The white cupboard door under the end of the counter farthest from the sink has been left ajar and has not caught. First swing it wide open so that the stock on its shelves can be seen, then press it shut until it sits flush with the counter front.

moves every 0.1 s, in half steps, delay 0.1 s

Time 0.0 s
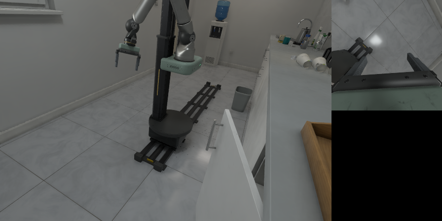C530 R448580506490595471410479461110e501459565

hold
B500496498
B500485493
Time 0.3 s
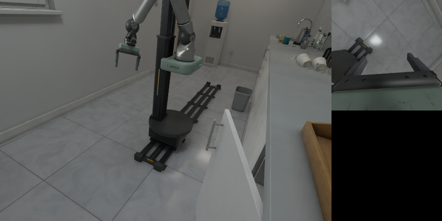C530 R448580506490595471410479461110e501459565

B500470486
B500457480
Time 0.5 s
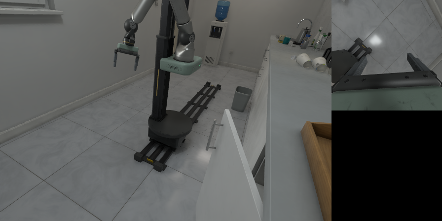C530 R445580504489595471410479462110e500459563

B501448476
B502442473
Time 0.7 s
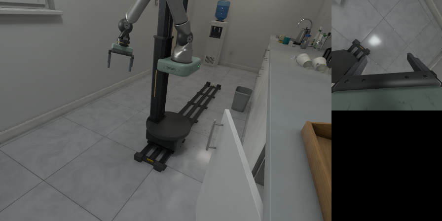C530 R437580498488595472409479465110e494459556

B503441472
B504444474
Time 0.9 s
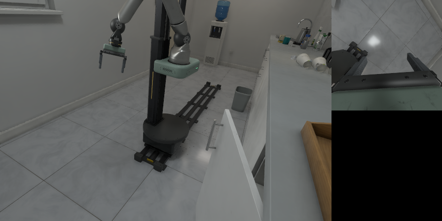C530 R427580490487595472407479469110e487459547

B505452477
B505463482
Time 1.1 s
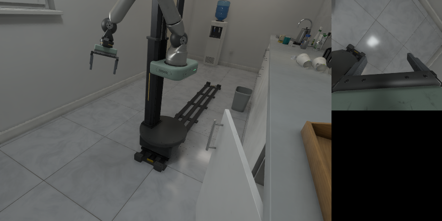C530 R418580483486595473406479473110e480459537

B503476488
B501490495
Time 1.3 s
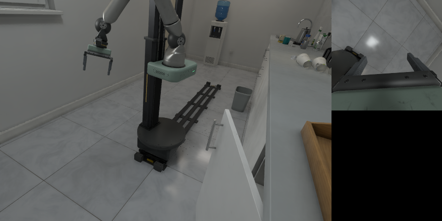C530 R413580478486595473405479475110e475459530

hold
hold
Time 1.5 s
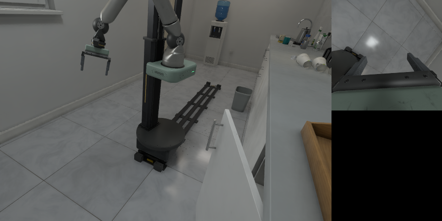C530 R412580478486595473405479476110e473459528

hold
hold
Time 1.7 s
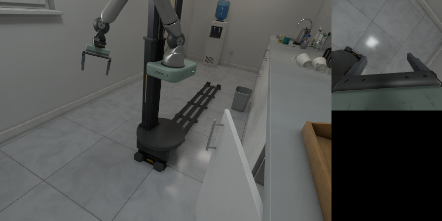C530 R412580478485595473405479476110e473459528

hold
R520496491498502499500
R546492478498504496500
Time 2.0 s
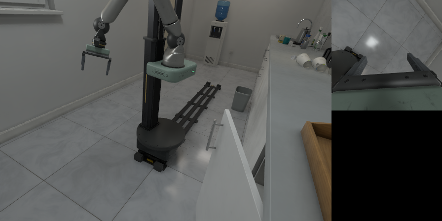C530 R412580478485595473405479476110e473459528

R570488466497504495500
R586488459495506493500
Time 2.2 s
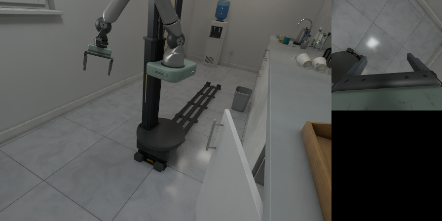C530 R419579475487595473404480478110e479457527

R594486455495506493500
R596484453496506492500
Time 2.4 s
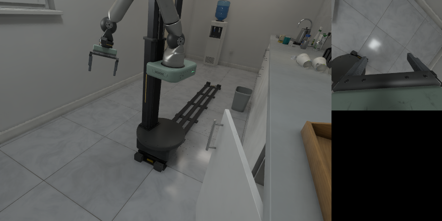C530 R426578471488595471404482480110e481456527

R596484453495506491500
R596486453495506491500e540486501
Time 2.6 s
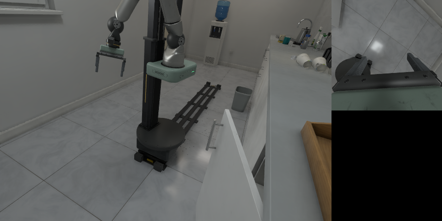C530 R437576466490595470403484482110e487454526

R594488455496506492500e537488501
R597486454496506492500
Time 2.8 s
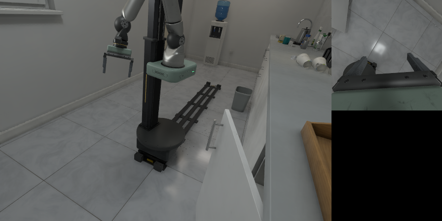C530 R447575461492595468402487485110e492452526

R596486453495506491500
R596486453495506491500
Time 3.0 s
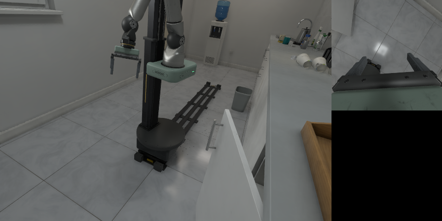C530 R458573456494594467401490488110e496451525

R596488453496508492500
R598488453496506492497
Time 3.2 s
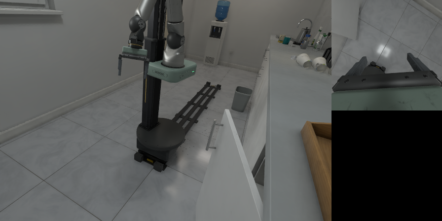C530 R468572451496594465401493490110e500450525

R597488454495506491500
R594486455495506491495
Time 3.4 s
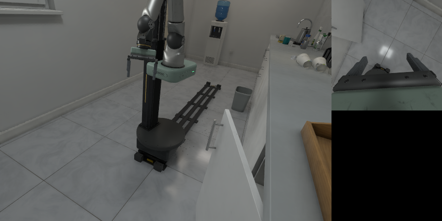C530 R479570446498593464400496493107e505450524

R596488453496506492500
R597488452496506492494
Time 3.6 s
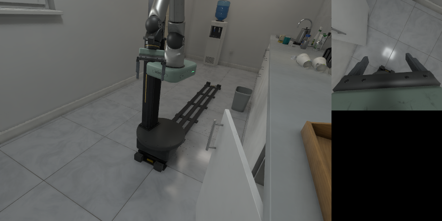C530 R492569440501593462400500497102e510450522

R596488453496506492500e524504483
R597490454495506491493e528504481
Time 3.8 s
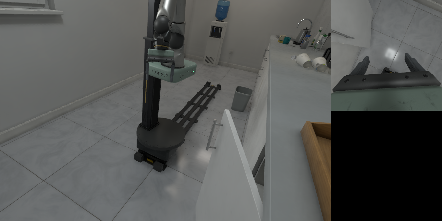C530 R500568436502592461400502498096e512450521

R596492453496506489500e543506478
R598490453497506490494e554510477
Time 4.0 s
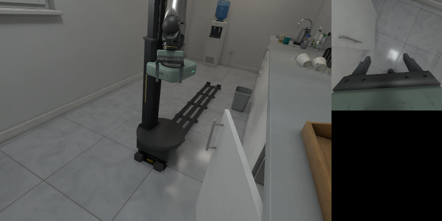C530 R511567431504591460400505501089e515450519

R597490454496506492500e559512478
R597492454496506492494e563514478
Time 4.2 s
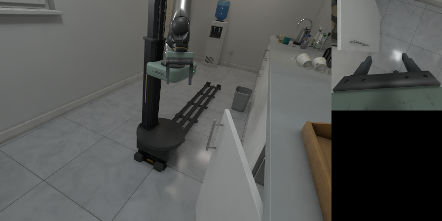C530 R525565424507591459401510504083e524452516

R596492453497506490500e566516478
R596492453496506489495e569520481
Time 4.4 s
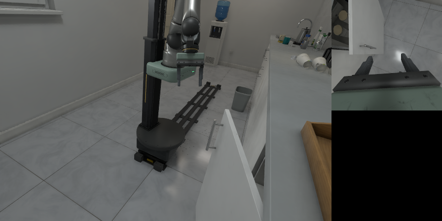C530 R532565421508590458401512505077e528453514

R597494454495506491500e573524481
R597496454496506492500e578528482
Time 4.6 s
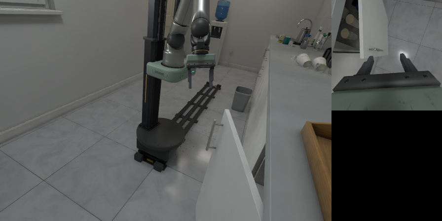C530 R543564416511589456402516508072e536455512

R594496455496506492500e581534485
R588496457496506492500e578536488
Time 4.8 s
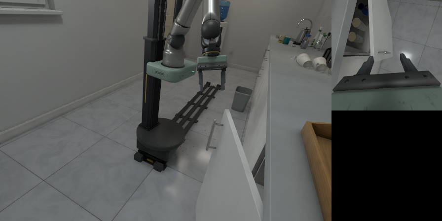C530 R556563409513588455403520510072e549460509

R569498468498504493500e562532493
R545500479498502496503e542524495
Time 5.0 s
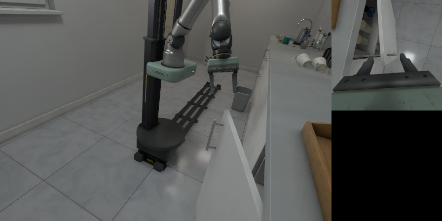C530 R566563405515587454403523512072e556464509

R521500489e521512499
R507500498498500499495e506504499
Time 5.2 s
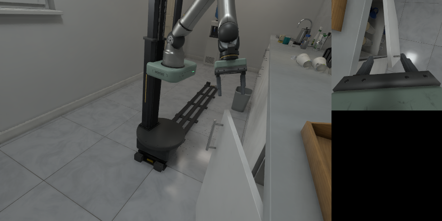C530 R570563403515587453404524513075e559465508

hold
hold
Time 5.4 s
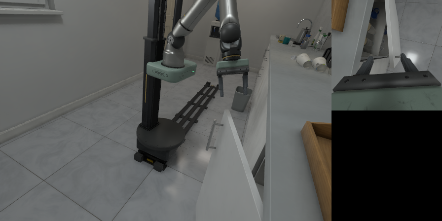C530 R570563403516587453404524513070e559465508

hold
hold
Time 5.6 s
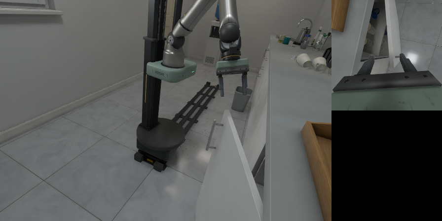C530 R570563403516587453404524513070e559465509

R500504500
R500516500e501514498
R500530500e501532498
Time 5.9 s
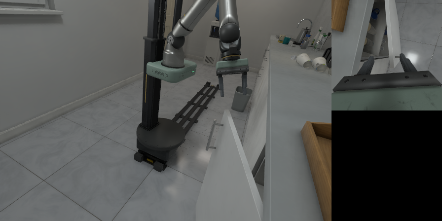C530 R570563403516587452404525513070e559465508

R500542500e500542497
R500550500e499544494
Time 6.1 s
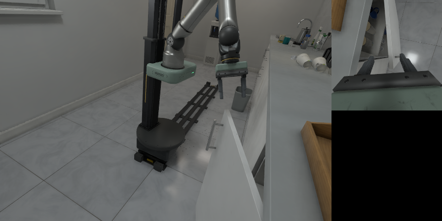C530 R570567403516587453404524513070e559469508

R500548500e501542496
R500540500e498540499
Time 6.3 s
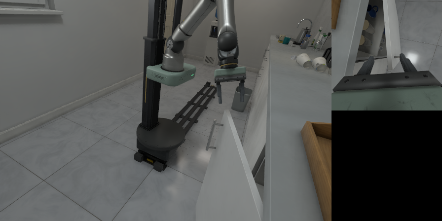C530 R570572403516587453404524513070e559473508

R500538500e500540500
R500540500e500540500
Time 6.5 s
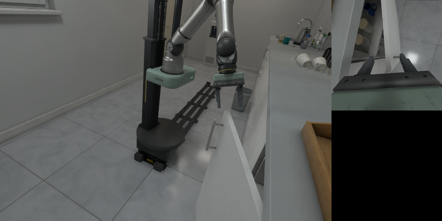C530 R570577403516587453404524513070e559478508

R500540500e500540500
R500538500e500540500
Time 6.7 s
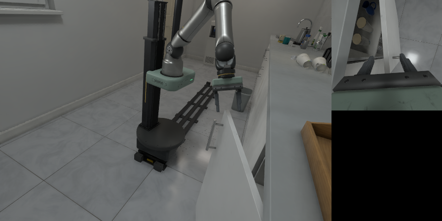C530 R570581403516587453404524513070e559482508

R500532500e500538503
R500518500e501530506
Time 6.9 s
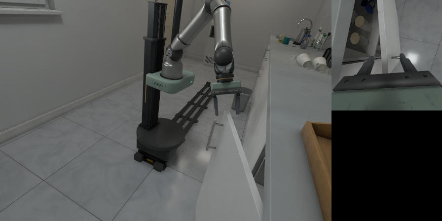C530 R570586403516587453404524513070e559487508

Re499514504
R500500500
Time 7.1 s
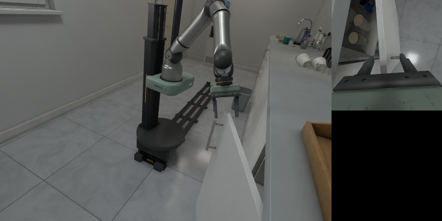C530 R570588403516587452404524513070e559490508

hold
hold
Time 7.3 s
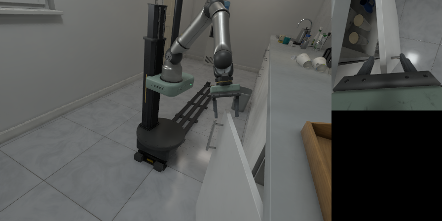C530 R570588403516587452404525512070e559490509

hold
R482504504500496503485
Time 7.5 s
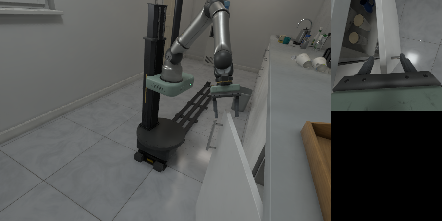C530 R570588403516587452404524513070e559490508

R461508507499492507462e497496500
R445510508499490512500
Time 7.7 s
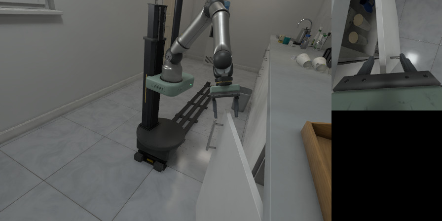C530 R569588403516587453403524511068e558490508

R430516508498488516492
R418506504496482518500
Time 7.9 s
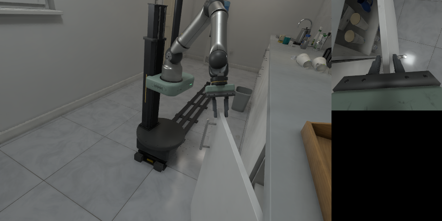C530 R563589404514587453402519508033e558490508

R403500500497480520500
R390498497497480523500
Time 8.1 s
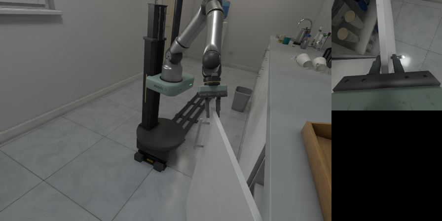C530 R551590405510587452401511499030e552487507

R391498493496478525500
R390500487497476526500
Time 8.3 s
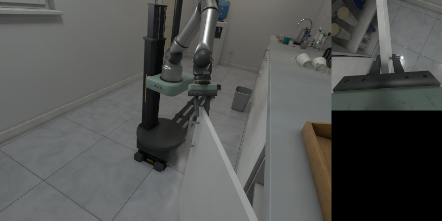C530 R542590404507587452400505493029e549487506

R388502483499478524503
R391504480499478524500
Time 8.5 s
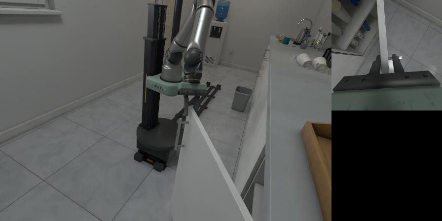C530 R530590403503587451401495484030e544486504

R393504474499478524503
R395502468500480523500
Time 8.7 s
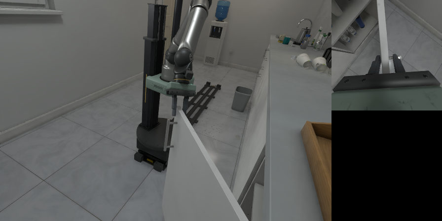C530 R518590401499587451404486476033e539487501

R395504465500480523500
R397504462500480523500
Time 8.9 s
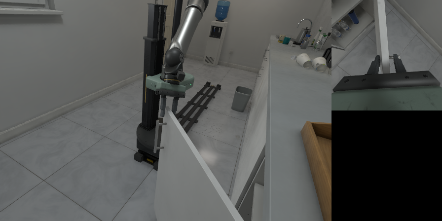C530 R506590397496587451408477468036e535489497

R398502458501480521504
R402502453502482520500
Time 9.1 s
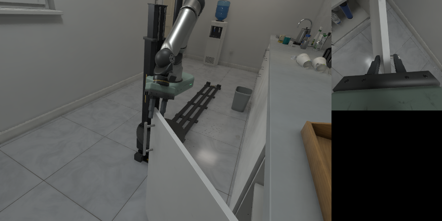C530 R495591393492586450413470461036e530491492

R402504450501482521503
R405504446499482520500
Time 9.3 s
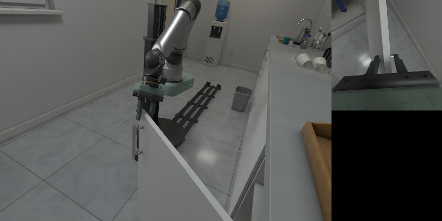C530 R484591388489586451419464454040e526495487

R408502440497482520505
R410504434493482522500
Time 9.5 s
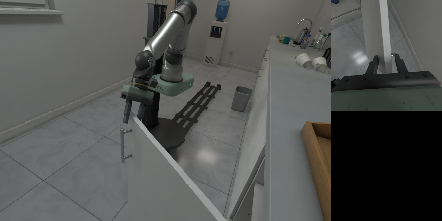C530 R473591382486585450425458449043e521500482

R414504432490482523507
R416506429486484524500
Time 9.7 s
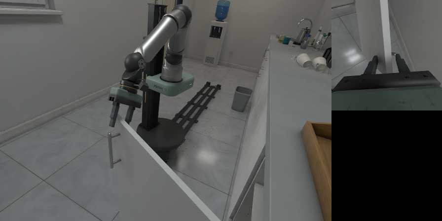C530 R461592373482582446435449444055e512508475

R420506424482484526509
R425508420480484528500
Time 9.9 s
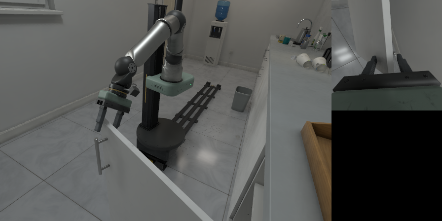C530 R452593365478577441444440443064e506515471

R430508421478486528512
R438510423476488527500
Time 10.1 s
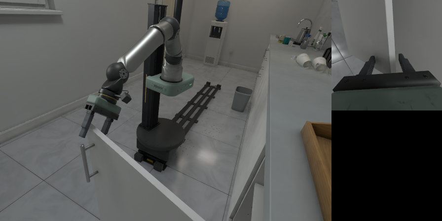C530 R446593358475572436451433444064e502519470

R443510427477490525514
R451510430477492523500
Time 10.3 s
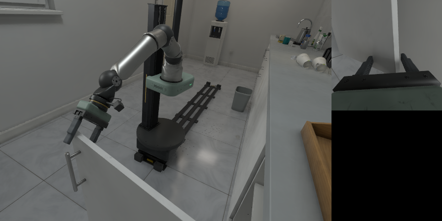C530 R437595348470562427464422449089e493532466

R458512437477494520512
R467512448479498517500
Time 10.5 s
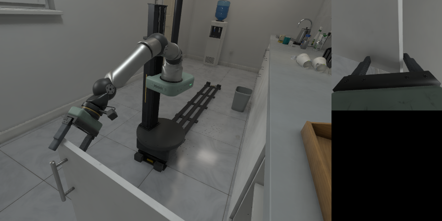C530 R432596341468553422472416454101e489542464

R474510456484498513506
R475508467487500510500
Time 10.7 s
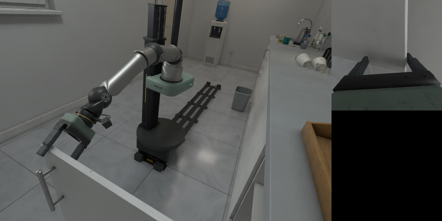C530 R429597337466548419476412458102e487547463

R487508474491500505500
R502506484495498503500
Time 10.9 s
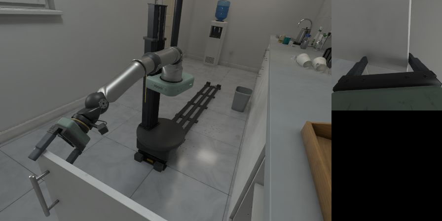C530 R426598333464543417480410462108e485558463

hold
hold
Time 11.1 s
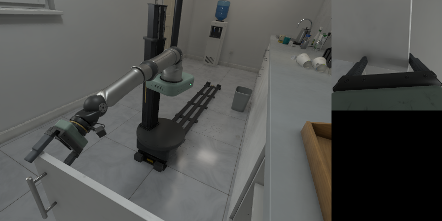C530 R425598331464541416481409464108e483566463

hold
R504498514505500497489
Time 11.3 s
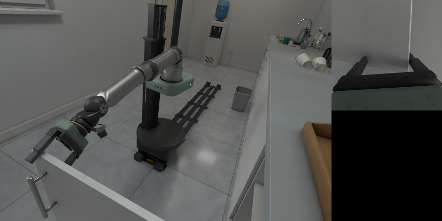C530 R426598331464540416481408464108e483566463

R516494528508502493500
R531500545513502487484
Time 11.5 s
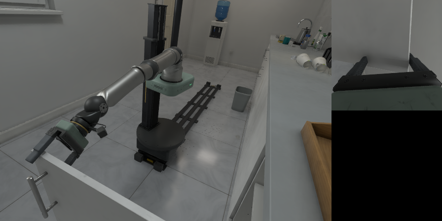C530 R426597332464541416481409464097e485561463

R545492556518502484500
R553496565521504481483
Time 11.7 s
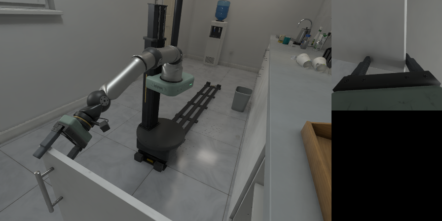C530 R428596337465546418477411460085e487546463

R559492570521506476500
R565498572521508473487
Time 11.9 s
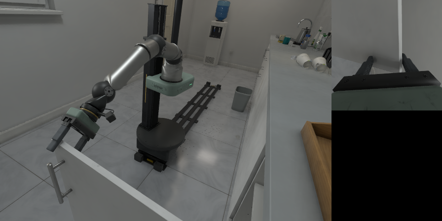C530 R435594346468557424468418452068e494528467

R567492573521510473500
R571496574521512473490
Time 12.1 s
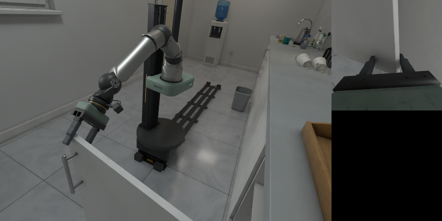C530 R440594352471563428461424449060e497523468

R574492574520514472500
R578494572518516474493
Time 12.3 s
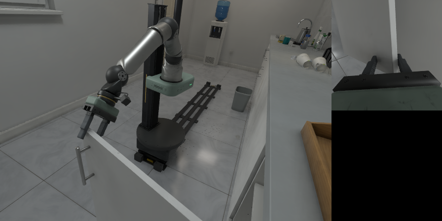C530 R450593363476573437449435444050e507513473

R581492572515518474500
R586492568513518474497
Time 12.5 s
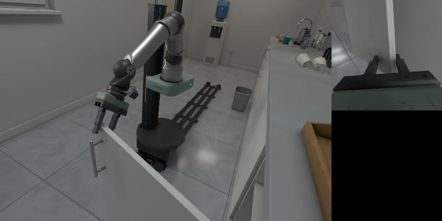C530 R456593369479578441441442444044e511510474

R587494564509518476500
R591496559505518481500
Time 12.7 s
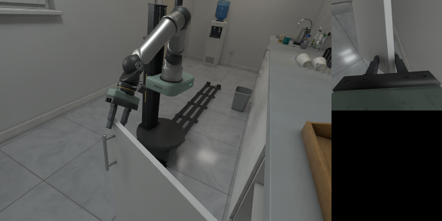C530 R465592376483583446433450445041e517504478

R592496558502518481500
R596496553501518480496
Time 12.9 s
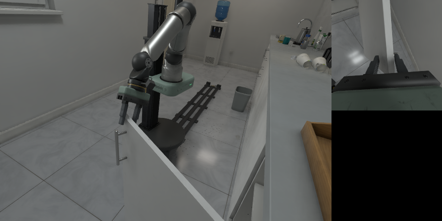C530 R477592384486585449424458450041e525497485

R597496549501518480500
R599496543501518480497
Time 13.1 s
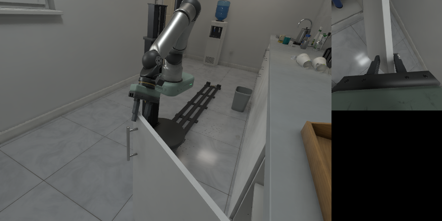C530 R485591389488586450419462455037e528495488

R599496540499518479500
R600496535499520479500e533476542
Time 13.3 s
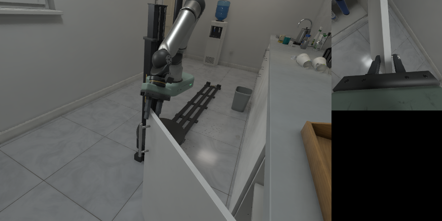C530 R496591394491586450414468460034e533492492

R600498531500520477500e536482539
R604498526501520476495e540488534
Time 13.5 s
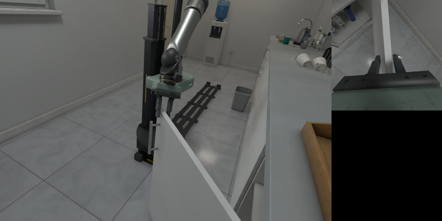C530 R510590399495587450408477469034e539488499

R607498523501520476500
R605498519503522477500
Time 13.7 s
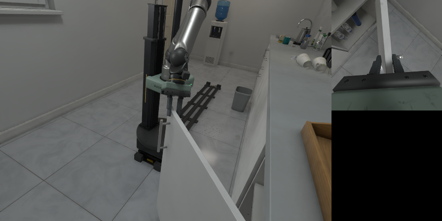C530 R518590401499587451405484475029e541487501

R606498515503522477500
R607498510501520476500
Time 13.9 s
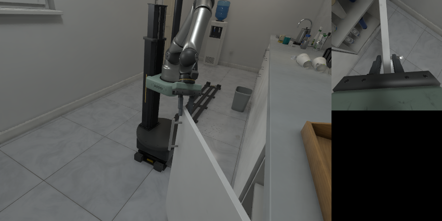C530 R530590403502587451402493483029e546487504

R603498508503520477500
R596498502503520480506
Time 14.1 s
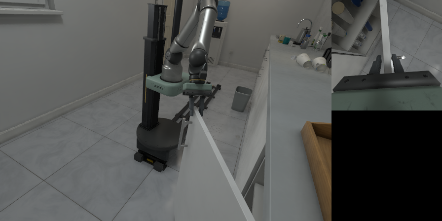C530 R542589404507587451400502490029e550487506

R582498499504516482500
R564496497501512486497
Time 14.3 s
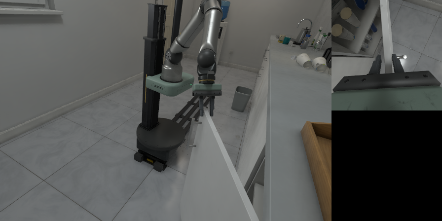C530 R552589405510587452401510498035e555489508

R545498498501510488500
R524500499
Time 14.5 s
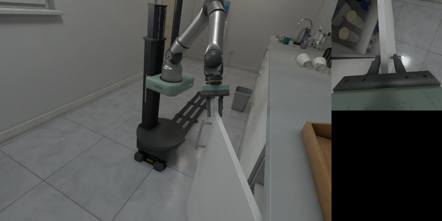C530 R561589404513587452401517504032e559490509

R508500499
hold
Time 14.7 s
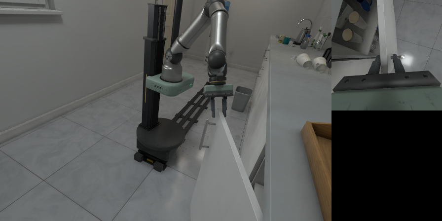C530 R563589404513587453402518506032e560490509

R500500500
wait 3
R498478499
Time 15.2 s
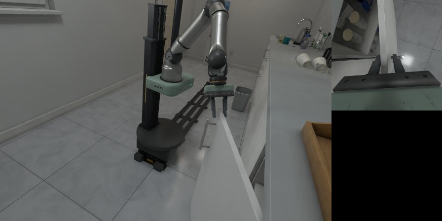C530 R563589404513587452402518506032e560490509

R495458496498496499500
R489450489492484497500
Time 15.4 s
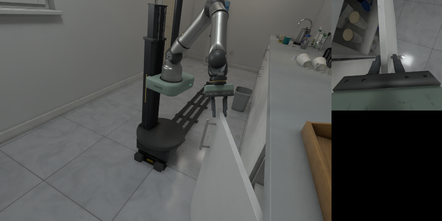C530 R563587404513587452402518506032e560490510

R482454478488474496496
R472464470484468495500
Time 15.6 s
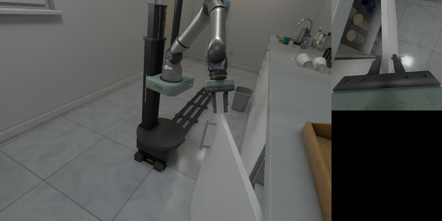C530 R561580402519585451402520497032e553486510

R466480466484466495489
R460496463484468495500
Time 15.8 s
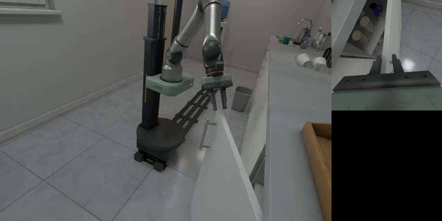C530 R559578400524582449403521487028e549485509

R463508466484468495491
R463518466484466495500
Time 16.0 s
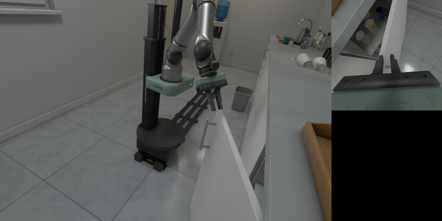C530 R555577396532579447406521474018e542485505

R466524466484466495493
R470532466484468495500
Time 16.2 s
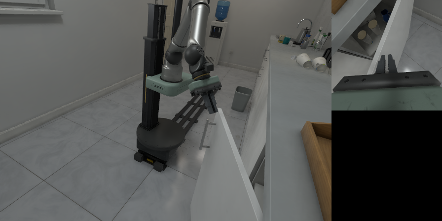C530 R550579391542574448412521458000e534489497

R475536470484468495500
R480540471484466495500
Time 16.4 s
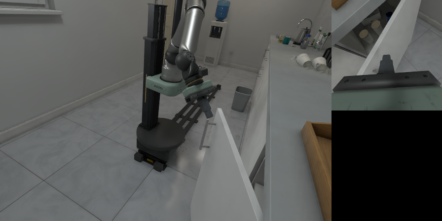C530 R548582388548571448416520449000e532491493

R483542474484466495500
R489546476484468495500
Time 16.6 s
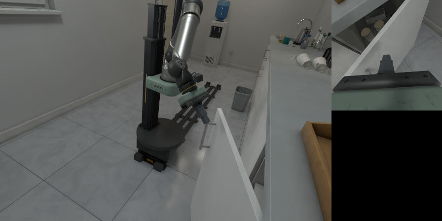C530 R545586385556567451424518438000e528496487

R493548477484468495500
R500550477484468495500
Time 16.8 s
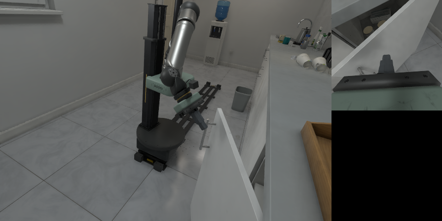C530 R544591383563563454432515428000e525501481

R508550481484468495500
R517550485485468496500
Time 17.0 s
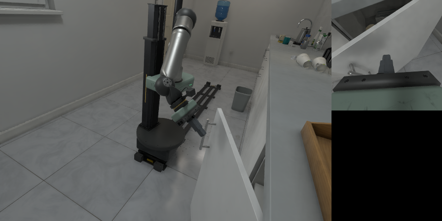C530 R544597380570559459442512419000e521509475

R524548489485468496500
R527538491487472494500
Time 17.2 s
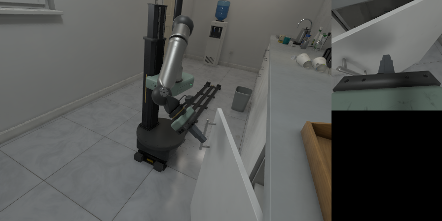C530 R546604378576555466456507411000e518520468

R532530495488476496500
R538520497491484498500
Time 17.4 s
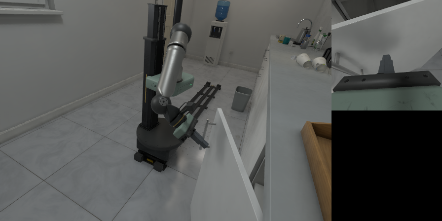C530 R550607377581552472465503406000e518525465

R541510497494492498500
R544504499498500499500
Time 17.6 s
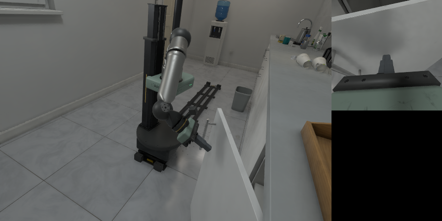C530 R553609377582551474470501405000e518527464

R548500497500508500500
R553498494500514500500
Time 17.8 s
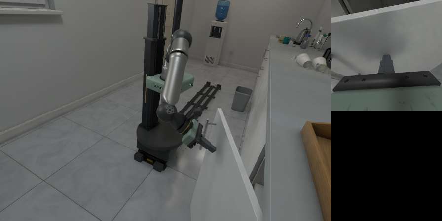C530 R558610377583550474470500404000e520527464

R560500492500516500500
R564500490500518500500
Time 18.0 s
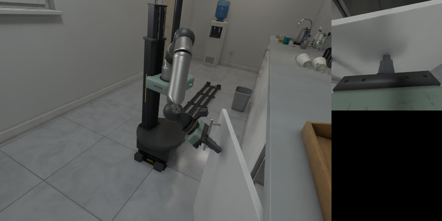C530 R563610376581550470466500406000e523525465

R568498488500518500500e544488509
R571500485500518500500
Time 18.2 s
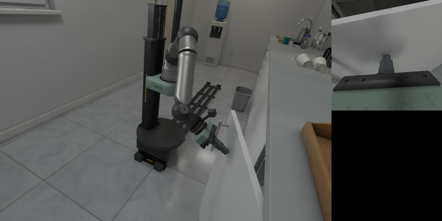C530 R572609375579550464458500409000e529523467

R570500482500520500500
R566500481500520500500
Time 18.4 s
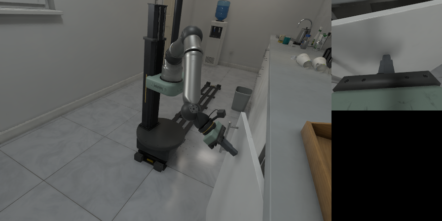C530 R578609373577550460453500412000e532523467

R565500480500518500500
R559502478500516500500
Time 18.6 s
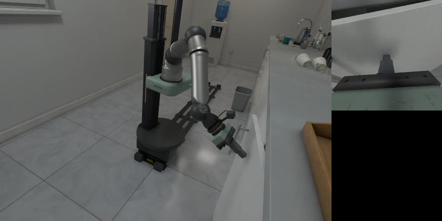C530 R586609371573550454447500415000e536523468

R553500478500516500500
R543500481500514500500
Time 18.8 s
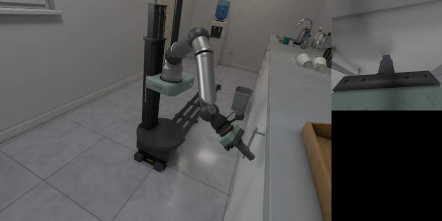C530 R594610368570550449441500420000e541524468

R536498483500510500500
R526500487500506500500
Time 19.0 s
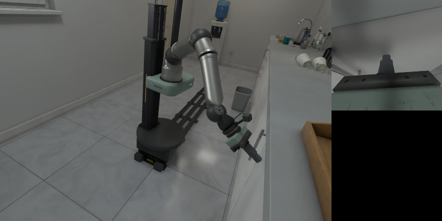C530 R597610367568550446437500422000e542525468

R519500489
R512500494
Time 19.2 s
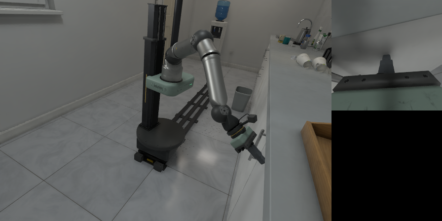C530 R600610365566550444435500424000e544526468

hold
R512500494498502499500
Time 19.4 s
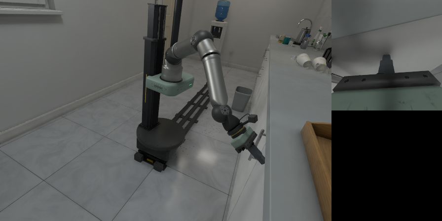C530 R600610365566551445436500424000e544526468

hold
hold
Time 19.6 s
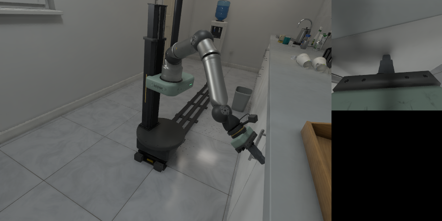C530 R600610365566550444435500424000e544526468

R493500502500502500500
R472498513502504501514
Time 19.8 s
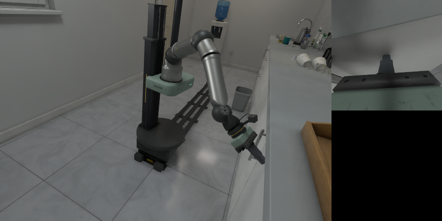C530 R600610365566550444435500424000e544525469

R439494528508512506508
R423488536514520508540
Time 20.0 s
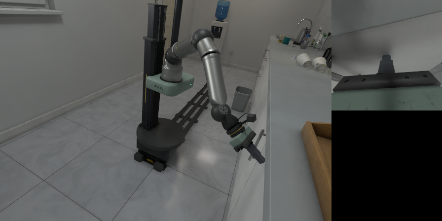C530 R598609366565551443434500425012e543524469

R422482538517524511500e492434539
R423480536518524512540e495438542
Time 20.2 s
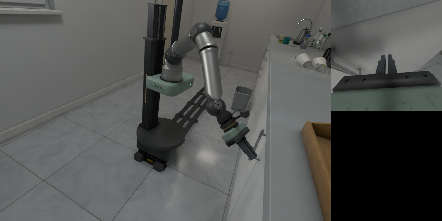C530 R590608370559556441429502430014e541517472

R427470537518522512540
R430464534517520511540
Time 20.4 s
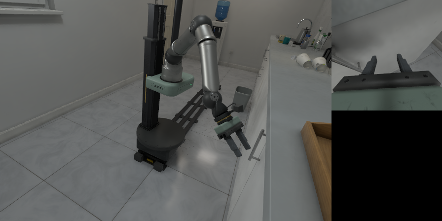C530 R579605375549564440421503439069e540507479

R446466526511514506526
R465476518505506504500
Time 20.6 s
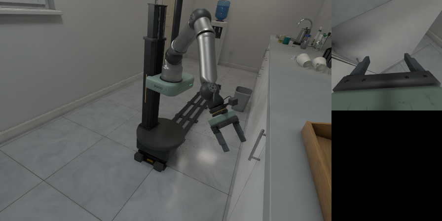C530 R574602378544567441418504443094e539504481

R483488509
hold
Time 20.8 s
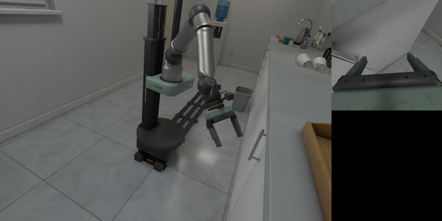C530 R569599380541569441416503446110e538501484

hold
hold
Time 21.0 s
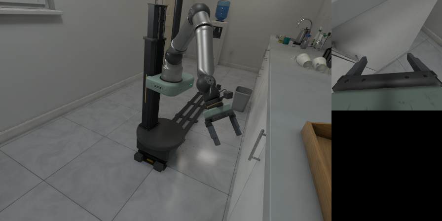C530 R569599380541569441416503446110e538500484

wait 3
R502500501
hold
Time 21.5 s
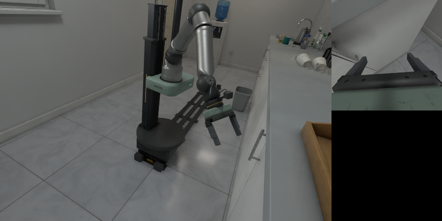C530 R569599380541569441416503446110e538500484

hold
hold
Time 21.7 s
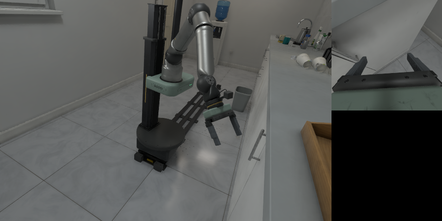C530 R569599380541569441416503446110e538500485

hold
hold
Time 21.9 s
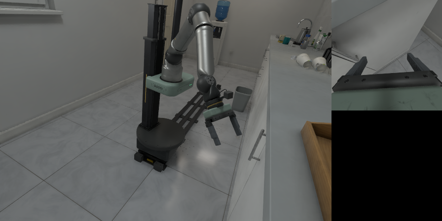C530 R569599380541569441416503446110e538500485

hold
hold
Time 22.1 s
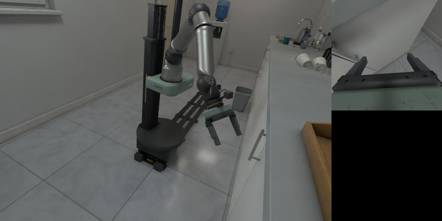C530 R569599380541569441416503446110e538500485

hold
hold
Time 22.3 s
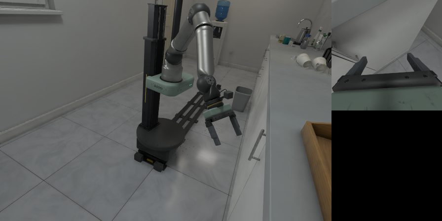C530 R569599380541569441416503446110e538500485

done
